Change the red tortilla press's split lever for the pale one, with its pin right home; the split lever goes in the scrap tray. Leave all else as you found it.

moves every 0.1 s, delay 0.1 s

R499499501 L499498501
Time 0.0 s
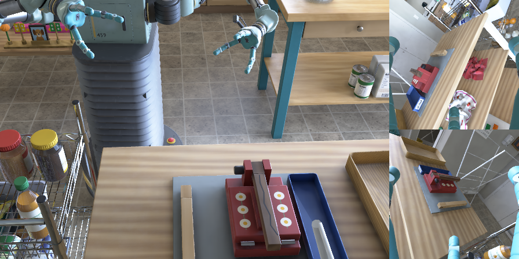C541 R435639525581516444444496417142t500418647i571541647m429541647e320650562 L539692582438517423429531563142t500582647i571459647m429459647e549665690

B501502499
B502507498
B504514495
B506522493
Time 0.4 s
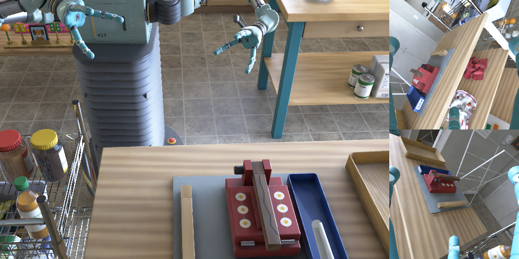C541 R436639524581516443443496418142t500418647i571541647m429541647e322650562 L541692581438517423430531564142t500582647i571459647m429459647e552665689

B508530490
B509537489
B511543486
B513549484
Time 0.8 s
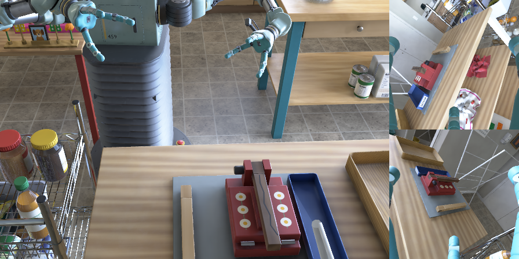C541 R447639519579516441441496420142t500418647i571541647m429541647e334650561 L554692573436517425432531566142t500582647i571459647m429459647e568665680

B515554482
B516558481
B518562480
B519565479
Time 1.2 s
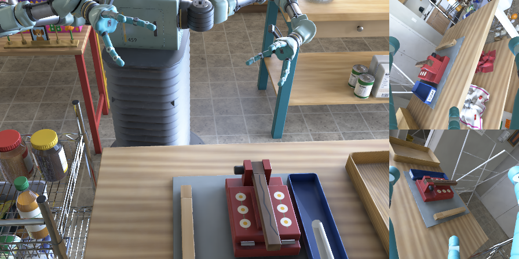C541 R463639511576516437436496423142t500418647i571541647m429541647e353650559 L573692558432517429435531570142t500582647i571459647m429459647e593665665

B519568478
B519569478
B519570478
R499498502 B519570478
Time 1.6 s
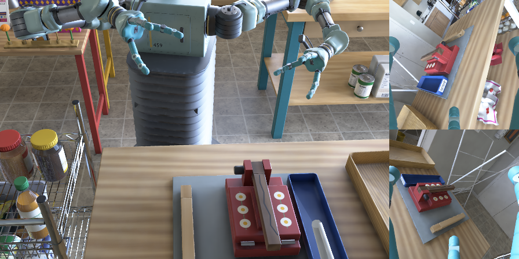C541 R483639500572516432432496427142t500418647i571541647m429541647e376650555 L596692540427517434440531574142t500582647i571459647m429459647e622665645

B519569477
B519567478
B518565479
B517561480
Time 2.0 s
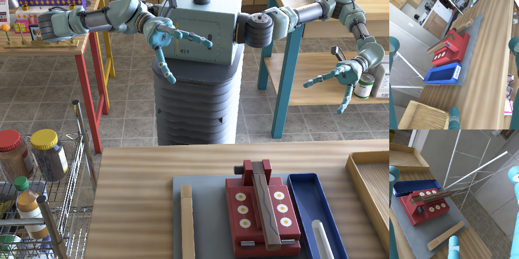C541 R502639488567516427427496432142t500418647i571541647m429541647e398650549 L616692521423517438445531577142t500582647i571459647m429459647e649664624

B516557481
B515552483
B513547485
B511541487
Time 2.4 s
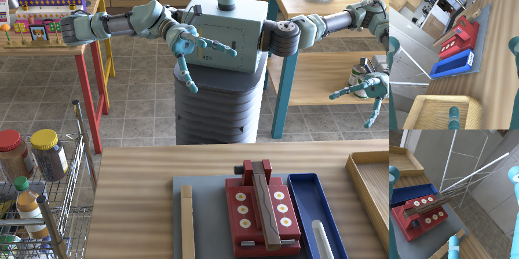C541 R516639477563516424424496435142t500418647i571541647m429541647e415650544 L632692504420517442449531580142t500582647i571459647m429459647e670664606

B509534489
B507527491
B505520493
L498498502 B503513496
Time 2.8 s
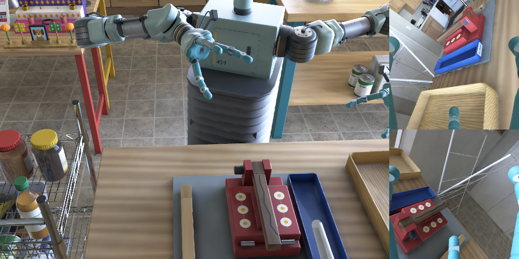C541 R523639471561516422422496438142t500418647i571541647m429541647e424650541 L640692495418517445451531582142t500582647i571459647m429459647e681664596

hold
hold
hold
hold
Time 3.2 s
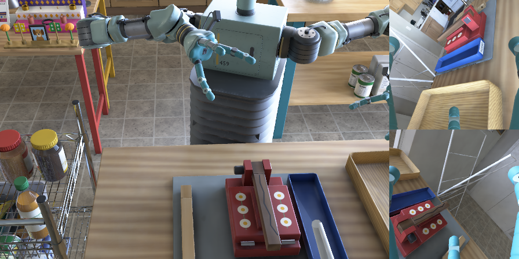C541 R523639471561516422422496438142t500418647i571541647m429541647e425650541 L640692495418517445451531582142t500582647i571459647m429459647e682664595

hold
hold
hold
hold
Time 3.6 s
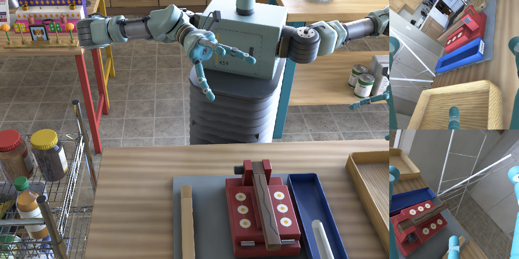C541 R524639471561516422422496438142t500418647i571541647m429541647e425650540 L641693494418517445451531582142t500582647i571459647m429459647e682665595

hold
R498501500501498499500t500508500i493496500m507496500 L493496497494505494500t500492500i493504500m507504500
R497503499503496498500t500512500i490494500m510494500 L488494491487512488500t500488500i489506500m511506500
R496506496504494497500t500511500i490494500m510494500 L480492485478519482500t500489500i490506500m510506500
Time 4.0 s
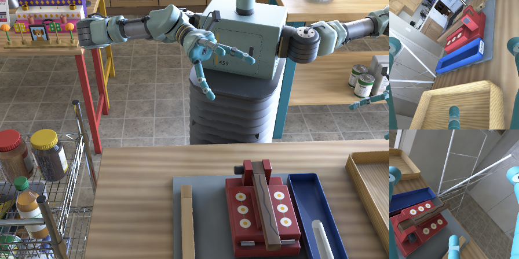C541 R523639471563516424423497436133t500425647i565537647m435537647e425651541 L639692493417518448457538582134t500575647i565463647m435463647e683665592

R495507496505493496500t500509499i491495499m509495499 L476490481473523478500t500491500i491505500m509505500
R494508495506493496500t500506500i491495500m509495500 L473489479469526476500t500494500i490506500m510506500e511510451
R493508496506492496500t500505500i491495500m509495500 L472487478467528476500t500495500i490506500m510506500e510511448
R493510495506492496500t500505500i490494500m510494500 L472488478465529477500t500495500i491505500m509505500
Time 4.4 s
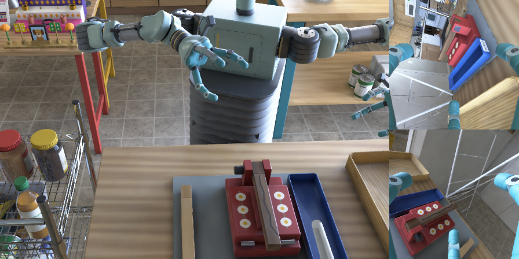C541 R522643469570519431429505430110t500435647i554531647m446531647e423655542 L630689487410528467497572569109t500565647i553469647m447469647e687668577

R493509495506492496500t500507500i490494500m510494500 L472487478464530478500t500493500i490506500m510506500
R493512495507492496500t500508500i490494500m510494500 L472490477464530479500t500492500i490506500m510506500
R493512495507492496500t500508500i490494500m510494500 L472490477464531480500t500492500i490506500m510506500
R494513495507492496500t500508500i490494500m510494500 L472491476464532482500t500492500i490506500m510506500
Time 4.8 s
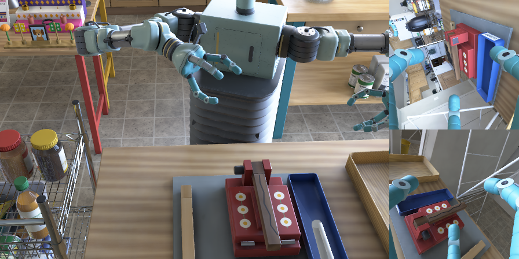C541 R520647466577520439436514424086t500444647i542524647m458524647e422658542 L621686479410541485537589527086t500557647i542476647m458476647e688669556

R494514496507492496500t500508500i490494500m510494500 L472492476464533483500t500492500i490506500m510506500
R494515496507492496500t500509500i489494500m511494500 L471494476464534484500t500491500i495503500m505503500
R494516496507492496500t500511500i489494500m511494500 L471495476464534485500t500490500i495503500m505503500
R494517495507492496500t500512500i495497500m505497500 L470497475464535486500t500488500
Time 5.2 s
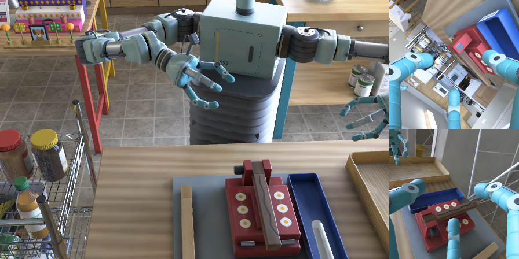C541 R518653465583521449445524420060t500454647i530517647m470517647e422666540 L611685470417556500554579470066t500546647i534481647m466481647e683670534

R494519495507491497500t500512500i495497500m505497500 L470498474465536487500t500497499i495503499m505503499
R494520495507491497500t500512500 L469500474466537487500t500486496i480511493m520511493
R494522496507492497500t500504499i493496498m507496498 L469501474466537487500t500497499i496502499m504502499
R494523496508492497500t500514495i480488491m520488491 L468502474466538488500t500485497i486508495m514508495
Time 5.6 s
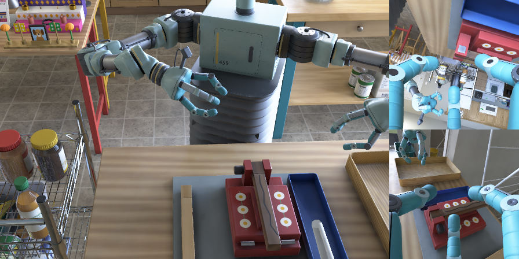C541 R516660462589522460454533417043t500468647i525514647m475514647e424674537 L601685460429570508539548421039t500534645i521488644m479488644e673669514

R494524496508492498500t500503499i497498499m503498499 L468502474467538488500t500502502i510494503m490494503
R494526495508492498500t500512497i490494496m510494496 L467503474468539488500
R495527495507492498500t500497502i511506504m489506504 L466503473469539487500
R495529495508492498500t500497502 L465504473470540487500m495497501e459480464
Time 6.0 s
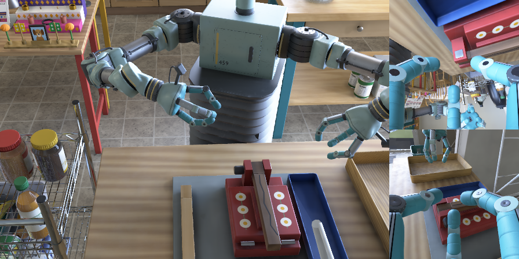C541 R515669461593523471463542417022t500477644i515508643m485508643e427681535 L590687451445583508500509400052t500535646i529483646m471483646e661666499

R495530495508492499500e511513490 L464504473470540486500e458480467
R496532495508492499500e512512490 L464505474471540485500e458480471
R498534495508493499500e513511489 L464506475472540485500
R501536495508493499500 L463507476473540484500
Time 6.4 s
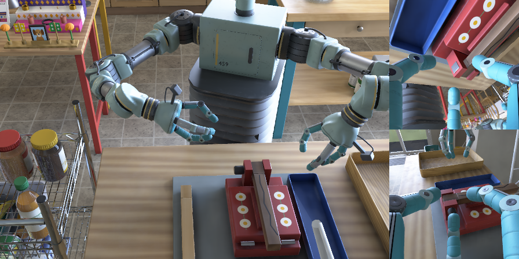C541 R513681459595524482472551419040t500472646i525514646m475514646e430685532 L578690440463593500452480415055t500536647i531482646m470482646e647659488

R503538495508492499500 L462508477474540483500
R505538496507492499500 L462508479475539482500
R506538496507493500500 L462508482477537482500
R508536497507494500500 L465509485480533484500
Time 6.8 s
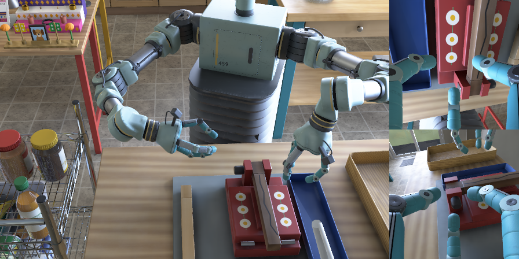C541 R515695457597524494480559422041t500472646i525514646m475514646e437691528 L566693432480597485415475454055t500536647i531482646m470482646e633654482

R509533497506494500500 L467509488483529485500
R510530498505495500500 L471509492486524487500
R511525499504496500500 L474509494488520489500
R511519500503497500500 L479509497491515492500
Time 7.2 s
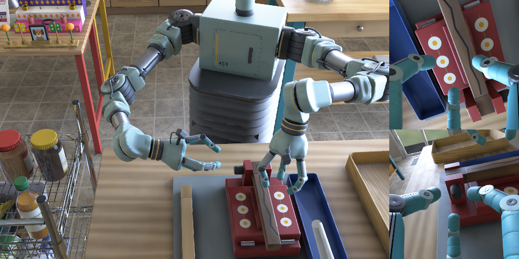C541 R518706456597524501485564425041t500472646i525514646m475514646e443695523 L556697427489595472402485488055t500536647i531482646m470482646e623651478

R511515501 L483509499494511495500
R510510501501499500500 L489508501497507497500
R508507501 L494506502
R506503501 L498504501
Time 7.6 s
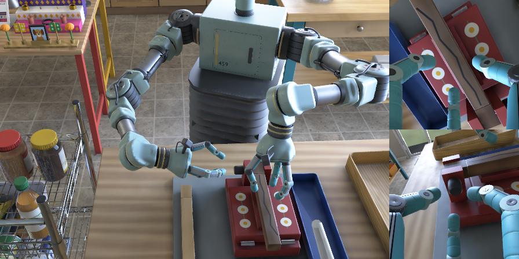C541 R522711455597524504487566426041t500472646i525514646m475514646e447697522 L551700427491594468400490499055t500536647i531482646m470482646e619652477

R504501502 L499502501499500500500
hold
L500499502
hold
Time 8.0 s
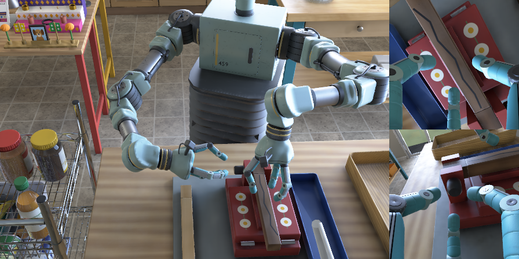C541 R523711455597524504487566426041t500472646i525514646m475514646e447697522 L551701426491594468400490499055t500536647i531482646m470482646e619653477

hold
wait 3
R500498503 L500497502
R500497503
hold
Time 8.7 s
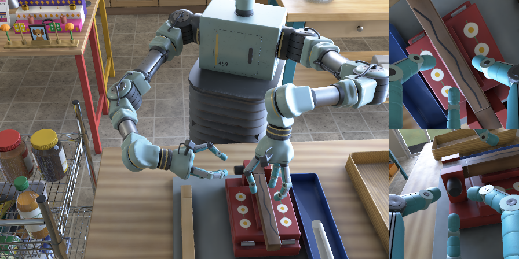C541 R523711456597524504487566426041t500472646i525514646m475514646e447697522 L551701427491594468400490499055t500536647i531482646m470482646e619652477

hold
hold
R507501501 L500506501
R514503501500499501500 L500514501
R522505501 L501521501
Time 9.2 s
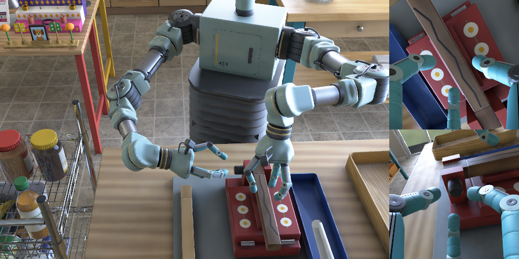C541 R524711456597524504487566426041t500472646i525514646m475514646e448698522 L551702427491594468400490499055t500536647i531482646m470482646e619654477

R523505501 L501522500
R521504502 L501519500
R516503502 L500514501
R509501502 L500507502
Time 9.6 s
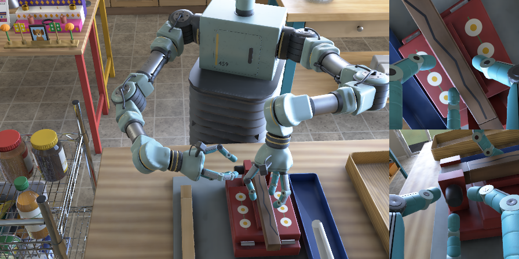C541 R531714456597525505487566426041t500472646i525514646m475514646e452699520 L551710426491594468400490499055t500536647i531482646m470482646e620658476

L499502502
hold
hold
hold
hold
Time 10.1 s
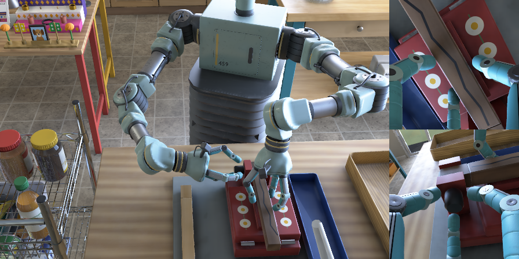C541 R533714456597525504487566426041t500472646i525514646m475514646e452699520 L551711426491594468400490499055t500536647i531482647m470482646e620658476

Rt500508500i493497500m507497500 L500500501t500491500i493504500m507504500
Rt500512500i490495500m510495500 L500501501t500488500i490506500m510506500
Rt500512500i490495500m510495500 L500502501t500488500i490506500m510506500
Rt500505500i495497500m505497500 L499502501t500499500i489507500m510507500
Rt500503498i496498498m503498498 L500502501t500498499
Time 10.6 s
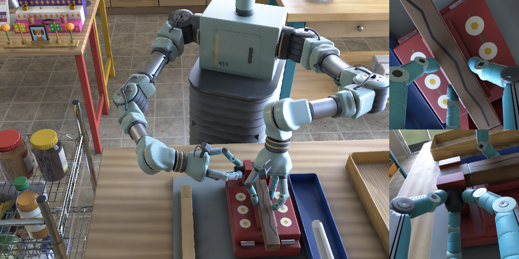C541 R533714456597525504487566426024t500481647i518511647m483510647e452699520 L551712426491594468400490499039t500529648i522485648m478485647e620659476

R499499502t500506496i491495495m508495495 L500503501t500492497i496505497m503505497
R493499501t500509495i489493493m511493493 Lt500485495i496505496m504506496
R484499501t500508496m511494494 Lt500482494i494507495m506508495
R472499500m510495495 Lt500484495
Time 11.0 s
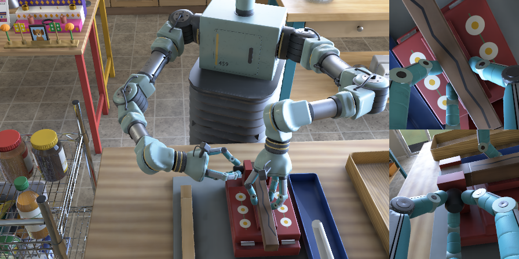C541 R531714456597525504487566426022t500482646i516510646m483509645e451699520 L551712426491594468400490499034t500529647i518486646m482485646e620659476

R463499500 Lt500486495i495509496m505510496
R456498500 Li495510496
R454499501500501500500i491494495 L499499501
R457501507500505500500 L499496501i497510497m504511497
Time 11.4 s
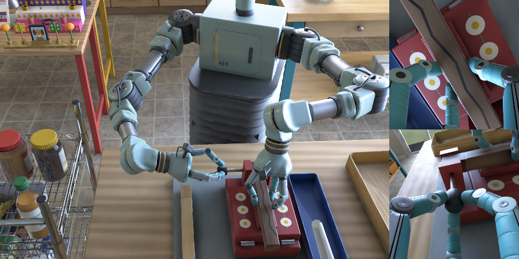C541 R517714455597524504487566426022t500482646i517510646m483509645e447697522 L551712426491594468400490499034t500529647i518486645m482486645e620659476

R463505513500510500500 L499491501
R471509521500516500500 L499482501
R478511526500520500500e454521552 L499474502
R484512530500522500500 L500469502i498510497m503512497
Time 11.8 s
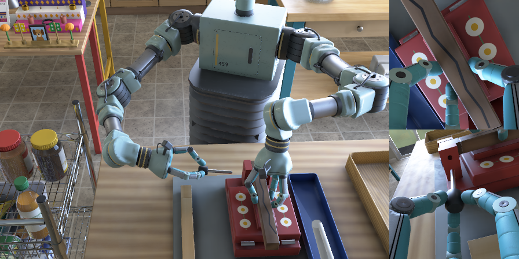C541 R506717460596525488474566429022t500482646i517510645m484509645e432702536 L551708426491594468400490499034t500529647i518486645m482486645e620657476

R489511530500523500500 L500470502
R493510526500520499500 L501475501
R496507520500516499500 L500482501
R498504512 L501489501i499510498m502512497
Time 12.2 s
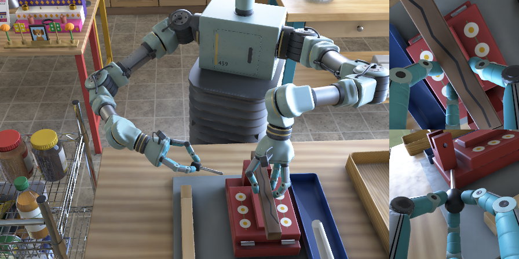C541 R502721468590525465458566438022t500482646i517510645m484509645e421707553 L551700426491594468400490499034t500529647i518487645m482486645e619652477

R500501506500504500500
hold
hold
hold
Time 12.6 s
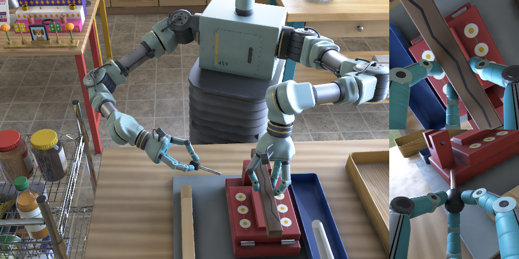C541 R502722469589525462456566439022t500482646i517510645m484509645e419708556 L551699426491594468400490499034t500530647i518487645m481487645e619651477

L500498501
Ri491493495m510496495
hold
hold
R501498501
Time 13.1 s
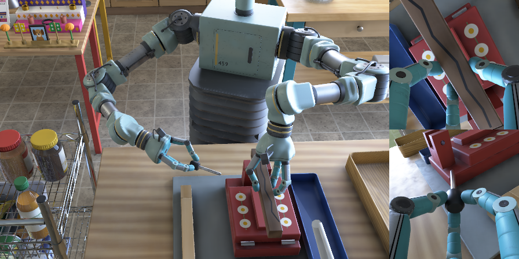C541 R502722469589525462456566439021t500482646i517509646m484509645e420708556 L551699426491594468400490499034t500530647i518487645m481487645e619651477

Rm509496496
hold
R501499501
hold
L506498501
L514498501
L529498501
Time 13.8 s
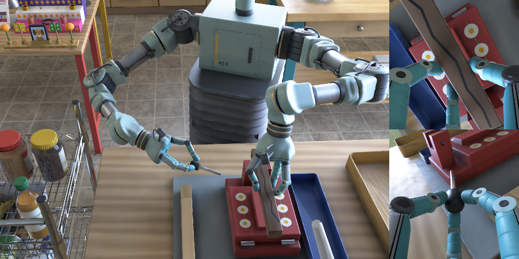C541 R502722469589525462456566439021t500482646i517509646m484509645e420708556 L552699426491594468400490499034t500530647i518487645m481487645e620651478

L543498501
L554499500501500501500
L559501500i492507496m508507496
L558507500
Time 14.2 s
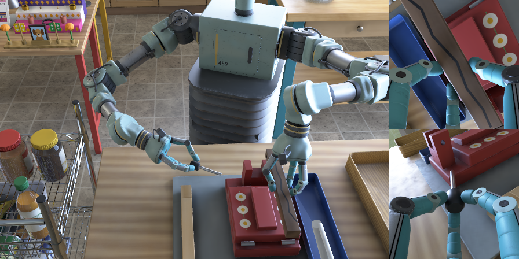C541 R502722469589525462456566439021t500482646i517509646m484509645e420708556 L566699426491594468401490499034t500530647i518487645m481487645e634653482

Rt500508496m508496497 L554515500
L545525500
L534534501
L523539501
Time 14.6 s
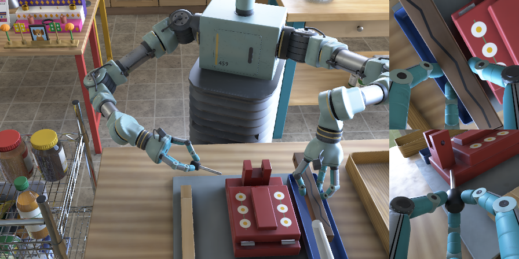C541 R502722469589525462456566439022t500482646i517509646m484510645e420708556 L585705426490594468401489499031t500529647i515486645m484486645e647658488

L513541501500499500500
L506542501
L502543502
L500539502
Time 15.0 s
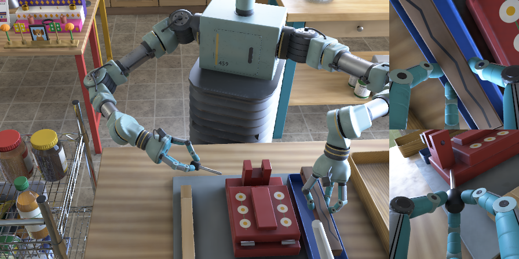C541 R502722469589525462456566439022t500482646i517509646m484510645e420708556 L589721426490594469401489499031t500529647i515486645m484486645e650666489

L500531502
L500519501
L500508501
L500501501
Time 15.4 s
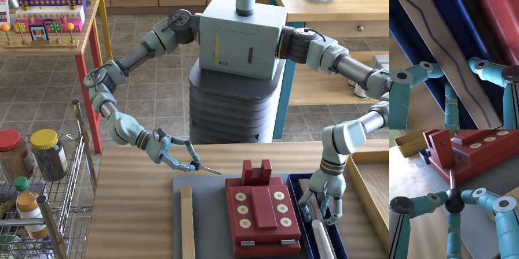C541 R502722469589525462456566439022t500482646i517509646m484510645e420708556 L589732426490594469401489498031t500529647i515486645m485486645e650671489

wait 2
Lt500493498i498504499m502504499
L500497501t500499500i500500501m500500501
L500495501t500502500i501499500m499499500
L500491501t500503500i503499500m497499500
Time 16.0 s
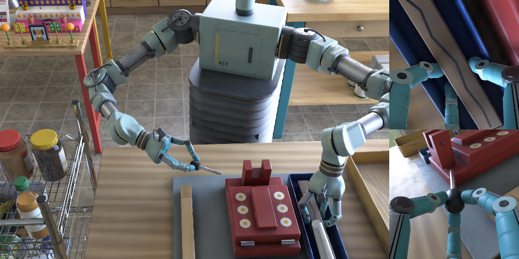C541 R502722469589525462456566439022t500482646i517509646m484510645e420708556 L589732426491594469401489498033t500530648i515485645m484485645e650671489

L500485501t500503499i504499499m496499499
L500478501t500505499i509497500m492497500
Ri490494495m508495496 L500467502t500503499i510498501m491498501
L498456501t500500499i509499502m492499502
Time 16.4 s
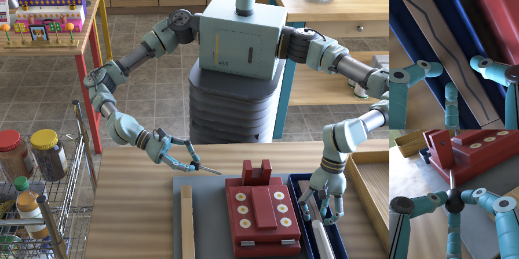C541 R502722469589525462456566439022t500482646i517509646m484510645e420708556 L590727426490594468401489499043t500535647i521483645m479483645e650668489

L492446501t500498500m494500502
L483442501i503500501
L465450500m498500500
L449465500
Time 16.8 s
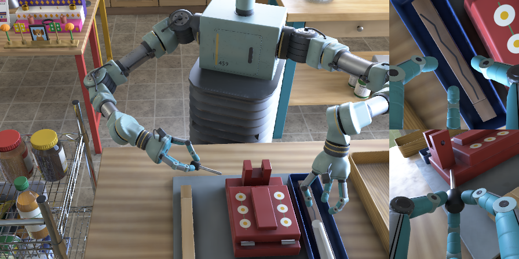C541 R502722469589525462456566439022t500482646i517510645m484509645e420708556 L586709426490594468401489498050t500534647i528483646m472483647e646659487

L436482499i501500500
L432492499499500500500
L431497498
L431499499498501500500
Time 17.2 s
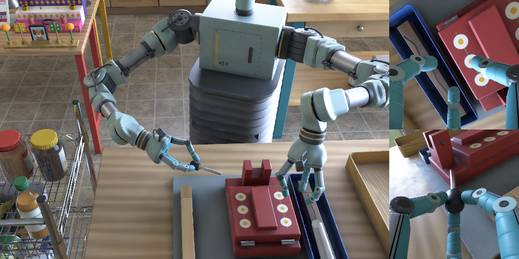C541 R502722469589525462456566439022t500482646i517510645m484509645e420708556 L565702425491594468401490499051t500533647i529483647m471483646e628654479

L431500499
L431500499
L431500499
L431500499
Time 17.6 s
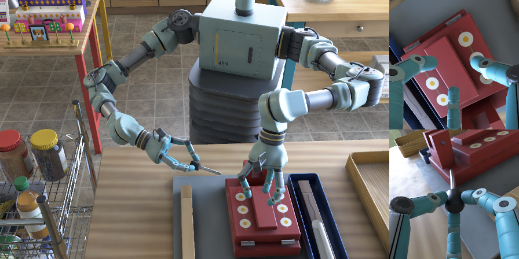C541 R502722469589525462456566439022t500482646i517510645m484509645e420708556 L540703423491594467401490499051t500533647i529483647m471483646e606653474

L431500499
L433502499
L437509499498501501500
L443519499
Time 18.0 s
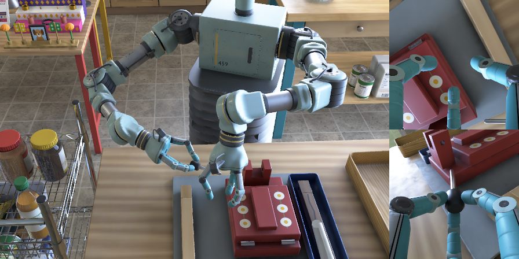C541 R502722469589525462456566439022t500482646i517510645m484509645e420708556 L516703422491594468401490499051t500533647i529483647m471483646e581654475

L456532499
L471540500
Ri491492495m509496496 L486539500
L495531501
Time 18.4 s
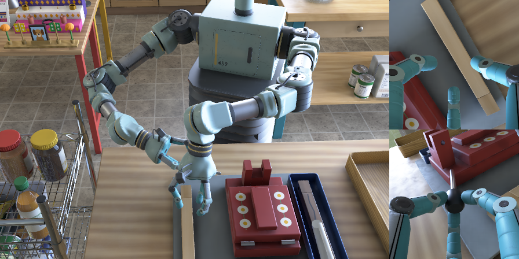C541 R502722469589525462456566439022t500482646i517510645m484509645e420708556 L501715422490594466401490500051t500533647i529483647m471483646e568662477

L500518501
hold
R501498501
hold
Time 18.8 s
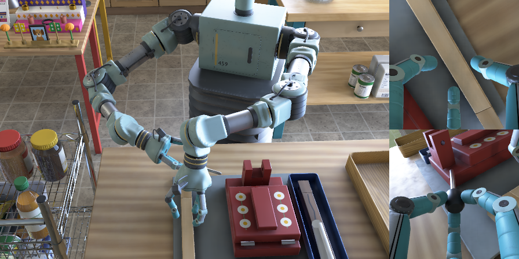C541 R502722469589525462456566439022t500482646i517509646m484509645e420708556 L500722422490593466401489500051t500533647i529483647m471483646e568665476

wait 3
L503498501
Ri490494495
hold
hold
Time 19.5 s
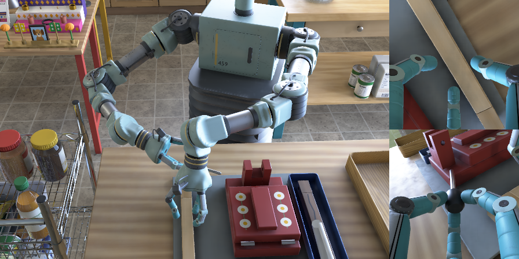C541 R502722469589525462456566439022t500482646i517509646m484509645e420708556 L500722422490593466401489500051t500533647i529483647m471483646e569665476

hold
L501506501t500502500i502499500m498499500
L501514501500499500500
L502521501
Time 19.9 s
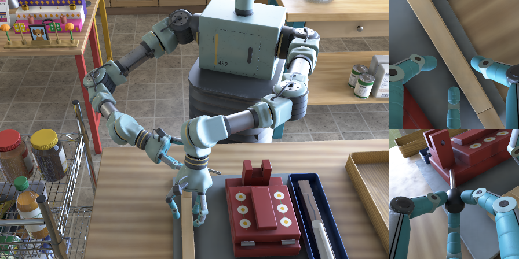C541 R502722469589525462456566439022t500482646i517509646m484509645e420708556 L500724422490593466401489500053t500535647i530482647m470482646e568667476

L502521501i501500500
L502518502
L501513502
L501507502
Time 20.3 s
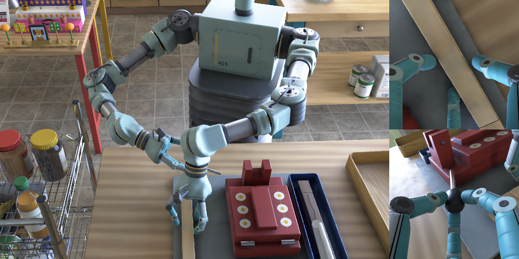C541 R502722469589525462456566439022t500482646i517509646m484509645e420708556 L500731422490594466401489500055t500535647i531482647m469482646e568671476

hold
L502499501
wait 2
L501500501t500495500i496502500m503502500
L501501501t500488500i490506500m510506500
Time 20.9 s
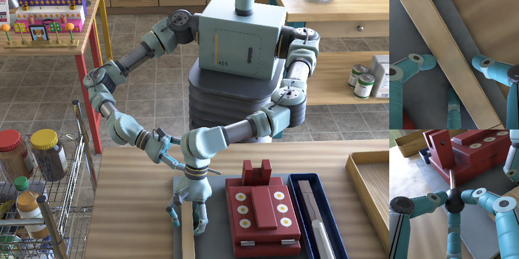C541 R502722469589525462456566439022t500482646i517509646m484509645e420708556 L500732422490594466401489499054t500534647i530482647m470482646e568671476

L501501500t500488500i490506500
Rt501508497i489493495m508495497 L501502500t500487500i489507500m510506500
Lt500500499i489508500m510507500
L502503501t500495498i497504498m502504499
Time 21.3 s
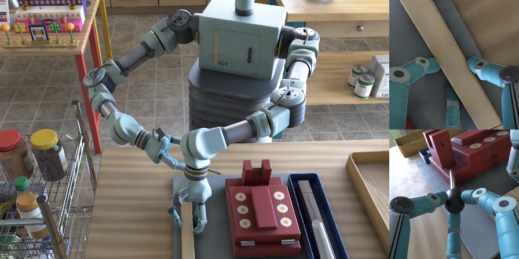C541 R502722469589525462456566439022t500482646i517509646m483509646e420708556 L500732422490593466401489499038t500529649i521485648m478485648e568672476

Lt500490496i495506496m505506497
L501500501t500484495i493507494m507507495
L501491501t500483494i492509495m508508495
L501480501500500501500t500485495
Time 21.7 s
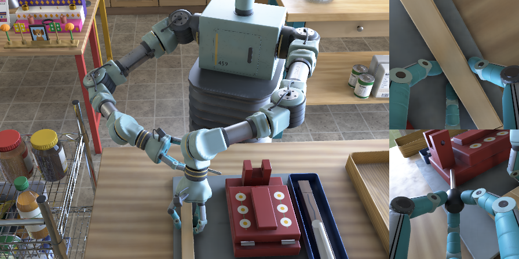C541 R502722469589525462456566439022t500482646i516509646m483509646e420708556 L500732422490594466401489499034t500528648i518485646m482485646e568672476

L502462501500500503500i492509496m508509496
L504449502500500504500m507509496e507476499
L510440503500500505500e516473498
L517440503499500505500
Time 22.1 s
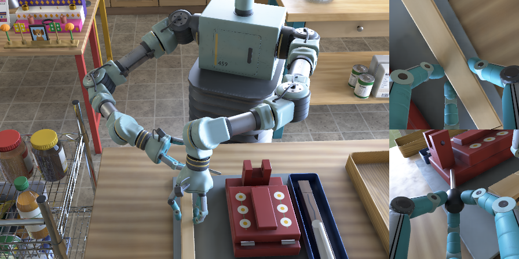C541 R502722469589524462456566439022t500482646i516509646m483509646e420708556 L501718422486593466401485500029t500528648i512486644m487486644e572664476

L531446503499500505500
L542455504500500505500i499509498m502508498
L554468505500500505500
L560480506500500505500
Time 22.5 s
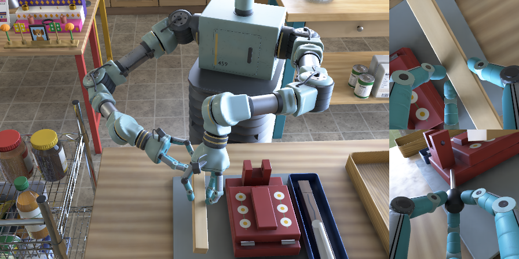C541 R502722469589524462456566439022t500482646i516509646m483509646e420708556 L513701423481592465402479500028t500528648i512486644m487486644e588655474

L563491507500500504500
L563496507500500503500
L561499506501500503500
L556499506501500503500
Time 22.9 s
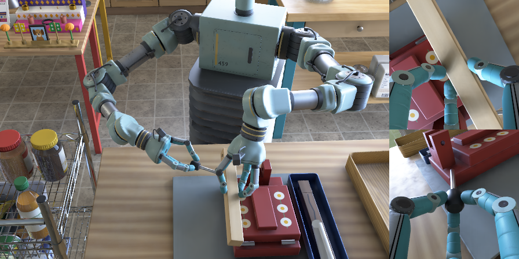C541 R502722469589525462456566439022t500482646i516509646m483509646e420708556 L535699425477591465403475500028t500528648i512486644m486486644e612656475

L545500505
L532499504500500501500i500510498m502509498
L518499503
Ri490493494m509496495
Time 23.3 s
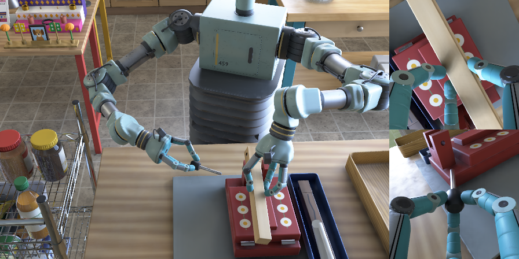C541 R502722469589525462456566439022t500482646i516509646m483509646e420708556 L548700426475590465404473500028t500528648i512486644m486486644e625658478

hold
hold
hold
hold
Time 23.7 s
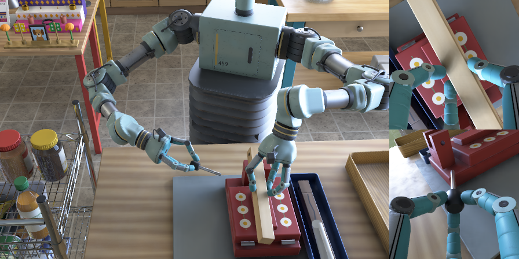C541 R502722469589525462456566439021t500482646i516509645m483509645e420708556 L548700426475590465404473500028t500528648i512486644m487486644e626658478

Li501510498m501510497
L499498501
hold
hold
hold
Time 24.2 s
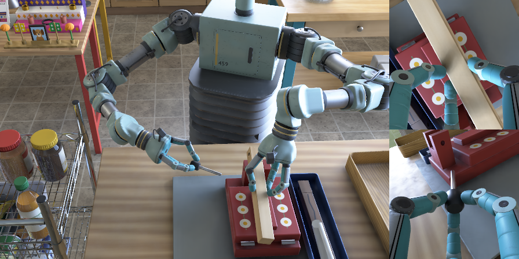C541 R502722469589525462456566439021t500482646i516509645m483509645e420708556 L548700426475590465404473500028t500529648i512486644m487486644e625658478

hold
R501498500500499500500 L500497502498499499500
R502497498499497500500i491492495m509497497 L500496503496499497500
R504495495499495499500 L500494504493498495500
R504494493500493499500 L501493504492498494500
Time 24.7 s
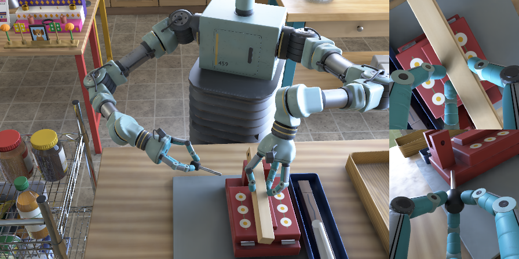C541 R502722469590524464457566438022t500482646i516509645m483509645e421708554 L548699426477590463403475499028t500529648i512486644m487486644e625656478

R505493490500491499500 L501493504492498495500
R506492489500490499500 L501495503494499496500
R508492488500489499500 L502499502t500485494i502510499m500510498
R508491487499488499500 L505504502
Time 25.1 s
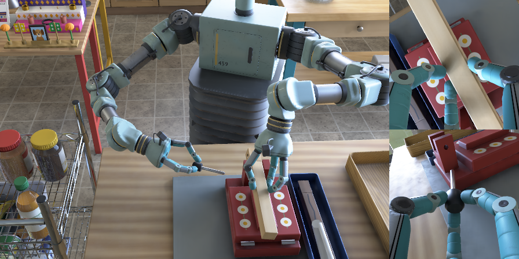C541 R504720465594523473465566434022t500482646i517509645m484509645e426707546 L548698427483588455402481499028t500529648i512486644m487486644e624654478

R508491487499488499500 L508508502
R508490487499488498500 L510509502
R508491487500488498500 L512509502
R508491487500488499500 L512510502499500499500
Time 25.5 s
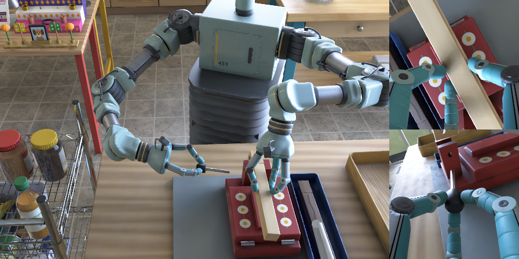C541 R507717460597521487476566429022t500482646i517509645m484509645e433704535 L551701427484588454402481499028t500529648i513487644m486487644e627656479

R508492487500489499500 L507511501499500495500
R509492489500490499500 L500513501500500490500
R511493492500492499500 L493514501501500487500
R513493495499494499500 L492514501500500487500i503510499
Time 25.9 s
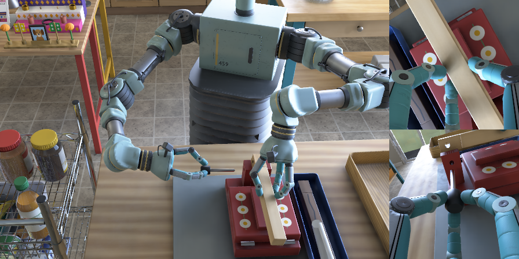C541 R510715456598520501487567427022t500482646i517509645m484509645e443699525 L553706427490588454401488499028t500529648i512487644m486487644e624656478

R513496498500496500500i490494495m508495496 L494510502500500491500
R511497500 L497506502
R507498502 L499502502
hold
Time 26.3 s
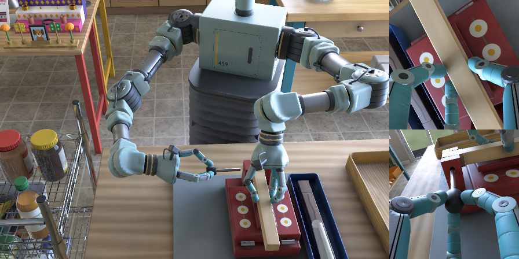C541 R514714455598519505491567426021t500482646i517509645m483509645e447698522 L551710427499589455400498499029t500529648i513487644m486487644e619655476

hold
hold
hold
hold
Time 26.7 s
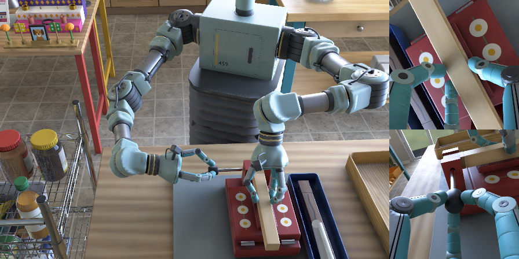C541 R515714455598519505491567426021t500482646i517509645m483509645e447698522 L551710427499589455400498499029t500529648i514487644m486487644e619655476

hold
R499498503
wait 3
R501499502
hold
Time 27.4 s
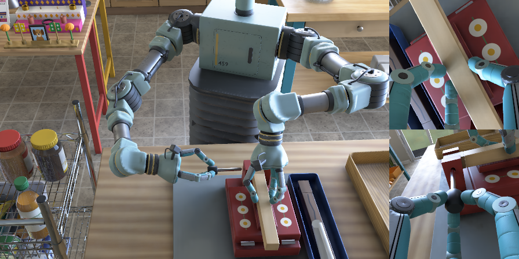C541 R514714455598519505491567426021t500482646i516509645m483509645e447698522 L551710427499589455400498499029t500529648i514487644m486487644e619655476

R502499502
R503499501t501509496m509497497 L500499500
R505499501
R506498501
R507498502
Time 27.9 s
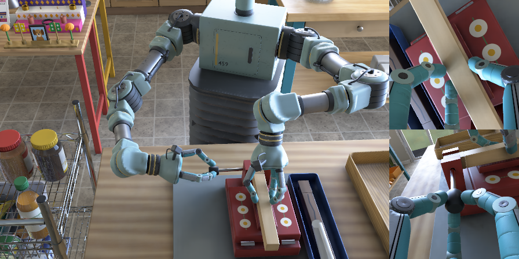C541 R516714455598519505491567426021t500482646i516510645m483510646e448698522 L551710427499589455400498499029t500529648i514487644m486487644e619655476

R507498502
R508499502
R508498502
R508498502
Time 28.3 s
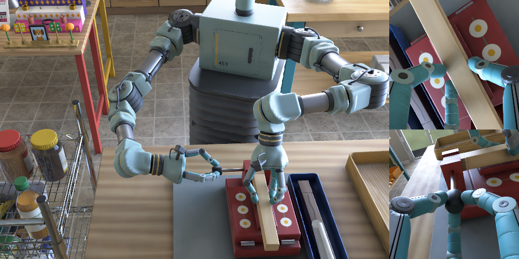C541 R518714455598519505491567426021t500482646i516510645m484510646e448699522 L551710427499589455400498499029t500529648i514487644m486487644e619655476

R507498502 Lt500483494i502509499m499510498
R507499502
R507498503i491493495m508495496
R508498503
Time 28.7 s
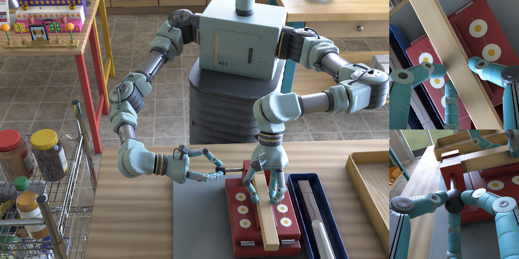C541 R521714455598519505491567426021t500482646i516510645m484510646e449699522 L551710427499589455400498499029t500529648i514487644m486487644e619655476

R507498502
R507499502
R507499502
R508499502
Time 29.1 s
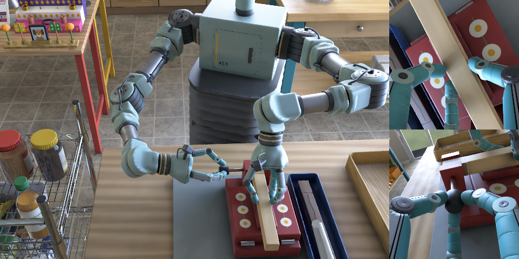C541 R523714455598519505491567426021t500482646i516510645m484510646e450700521 L551710427499589455400498499029t500529648i514487644m486487644e619655476

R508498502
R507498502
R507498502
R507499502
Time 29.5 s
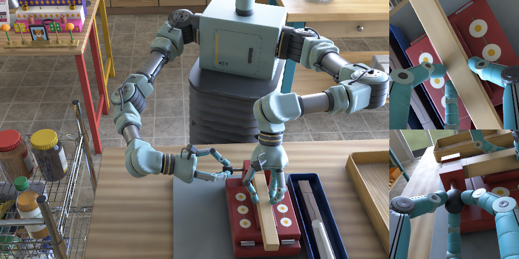C541 R526714455598519505491567426021t500482646i516510645m484510646e450700521 L551710427499589455400498499029t500529648i514487644m486487644e619655476

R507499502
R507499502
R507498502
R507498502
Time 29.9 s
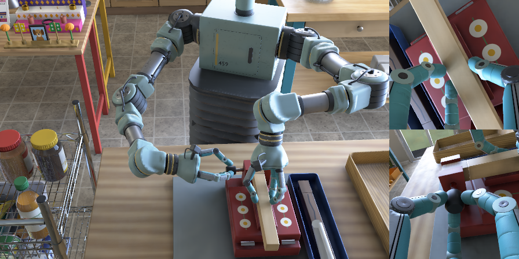C541 R528714455598519505491567426021t500482646i516510645m484510646e451701521 L551710427499589455400498499029t500529648i514487644m486487644e619655476

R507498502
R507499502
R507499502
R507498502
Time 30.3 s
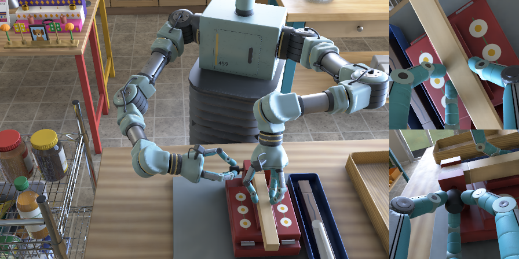C541 R531714456598519505491567426021t500482646i516510645m484510646e452701520 L551710427499589455400498499029t500529648i514487644m486487644e619655476

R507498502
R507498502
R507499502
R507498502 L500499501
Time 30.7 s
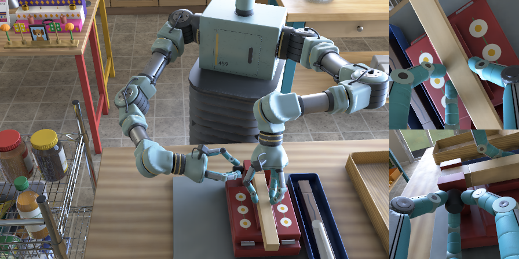C541 R533714456598519505491567426021t500482646i516510645m484510646e453702520 L551710427499589455400498499029t500529648i514487644m486487644e619655476

R505498502
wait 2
Rt500507497i493494497m507496497 Lt500486495i500504500m501506499
Rt500503499i497498499m503498499 L501498501t500495499i501502500m500503500
Rt500499500i501500500m499500500 L500495501t500501500i501500500m499500500
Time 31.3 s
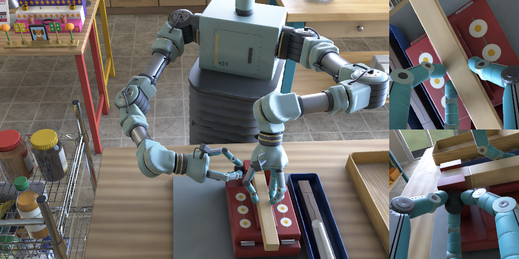C541 R534714456598519505491567426021t500482646i516510645m484510646e453702520 L551710427499589455400499499029t500529648i514487644m486487644e619655476

R501499502t500498500i502501500m498501500 L501492501t500502500i502499500m498500500
R499499502t500497500i503501500m497501500 L500485501t500503500i503498500m497499500
R494499501t500496500i503502500m497502500 L500477501t500504499i504498500m496499500
R485498501t500488500i510506500m490506500 L500465502t500508499i512495501m488496501
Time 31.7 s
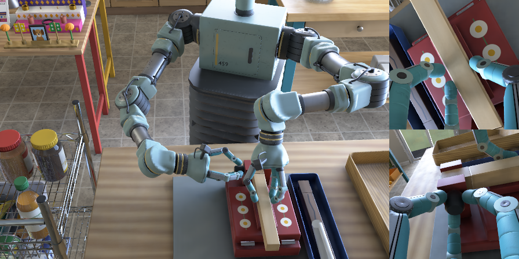C541 R534714456598519505491567426027t500479646i519511646m481511646e453702520 L552707427499589455400498499034t500532648i516486644m484486644e619653477

R476495501t500488501i510506501 L502455504t500504499i512496502m487496502
R465486503m492505501 L507448509i511497502
R458476506 L512447516t500498499m494499501
R458464510t500498500 L518453522i504500501e515478512
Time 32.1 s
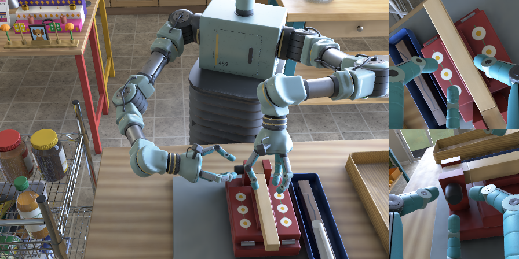C541 R525712456598519505491567426049t500467647i528516646m472516646e448699522 L553692428499589455400498499054t500537647i528482646m472482646e621644480

R465458513 L521460525t500499500m498500500
R475462512 L520471522
R484471510500500501500 L515480516
R491484506 L508489509m499500500
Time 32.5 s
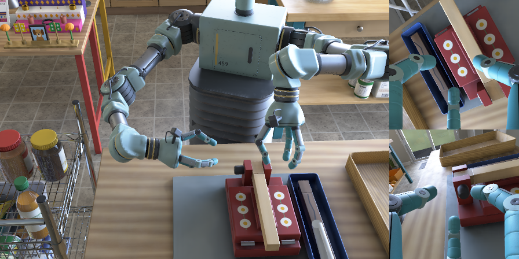C541 R513699459598520505490567426051t500466647i529517647m471517647e440692525 L560679436499589454400498499055t500536647i531482647m470482646e627638484

L503495504
hold
hold
hold
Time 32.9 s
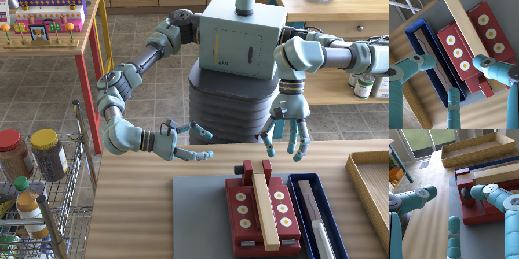C541 R511697460598520505490567426051t500466647i529517647m471517647e439691526 L561678437499589455400498499056t500536647i531482647m469482646e628637485

hold
hold
hold
hold
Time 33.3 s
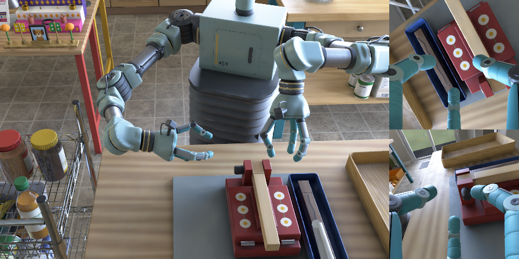C541 R512697460598520505490567426051t500466647i529517647m471517647e439691526 L561678437499589455400498499056t500536647i531482647m469482646e628637485

hold
hold
hold
hold
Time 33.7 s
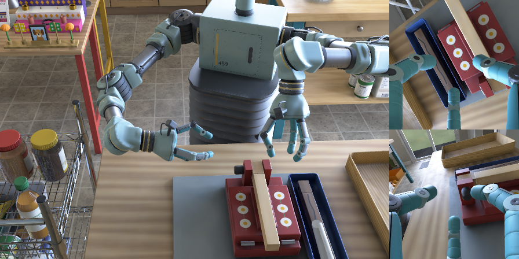C541 R512697460598520505490567426051t500466647i529517647m471517647e439691526 L561678437499589455400498499056t500536647i531482647m469482646e628637485

done
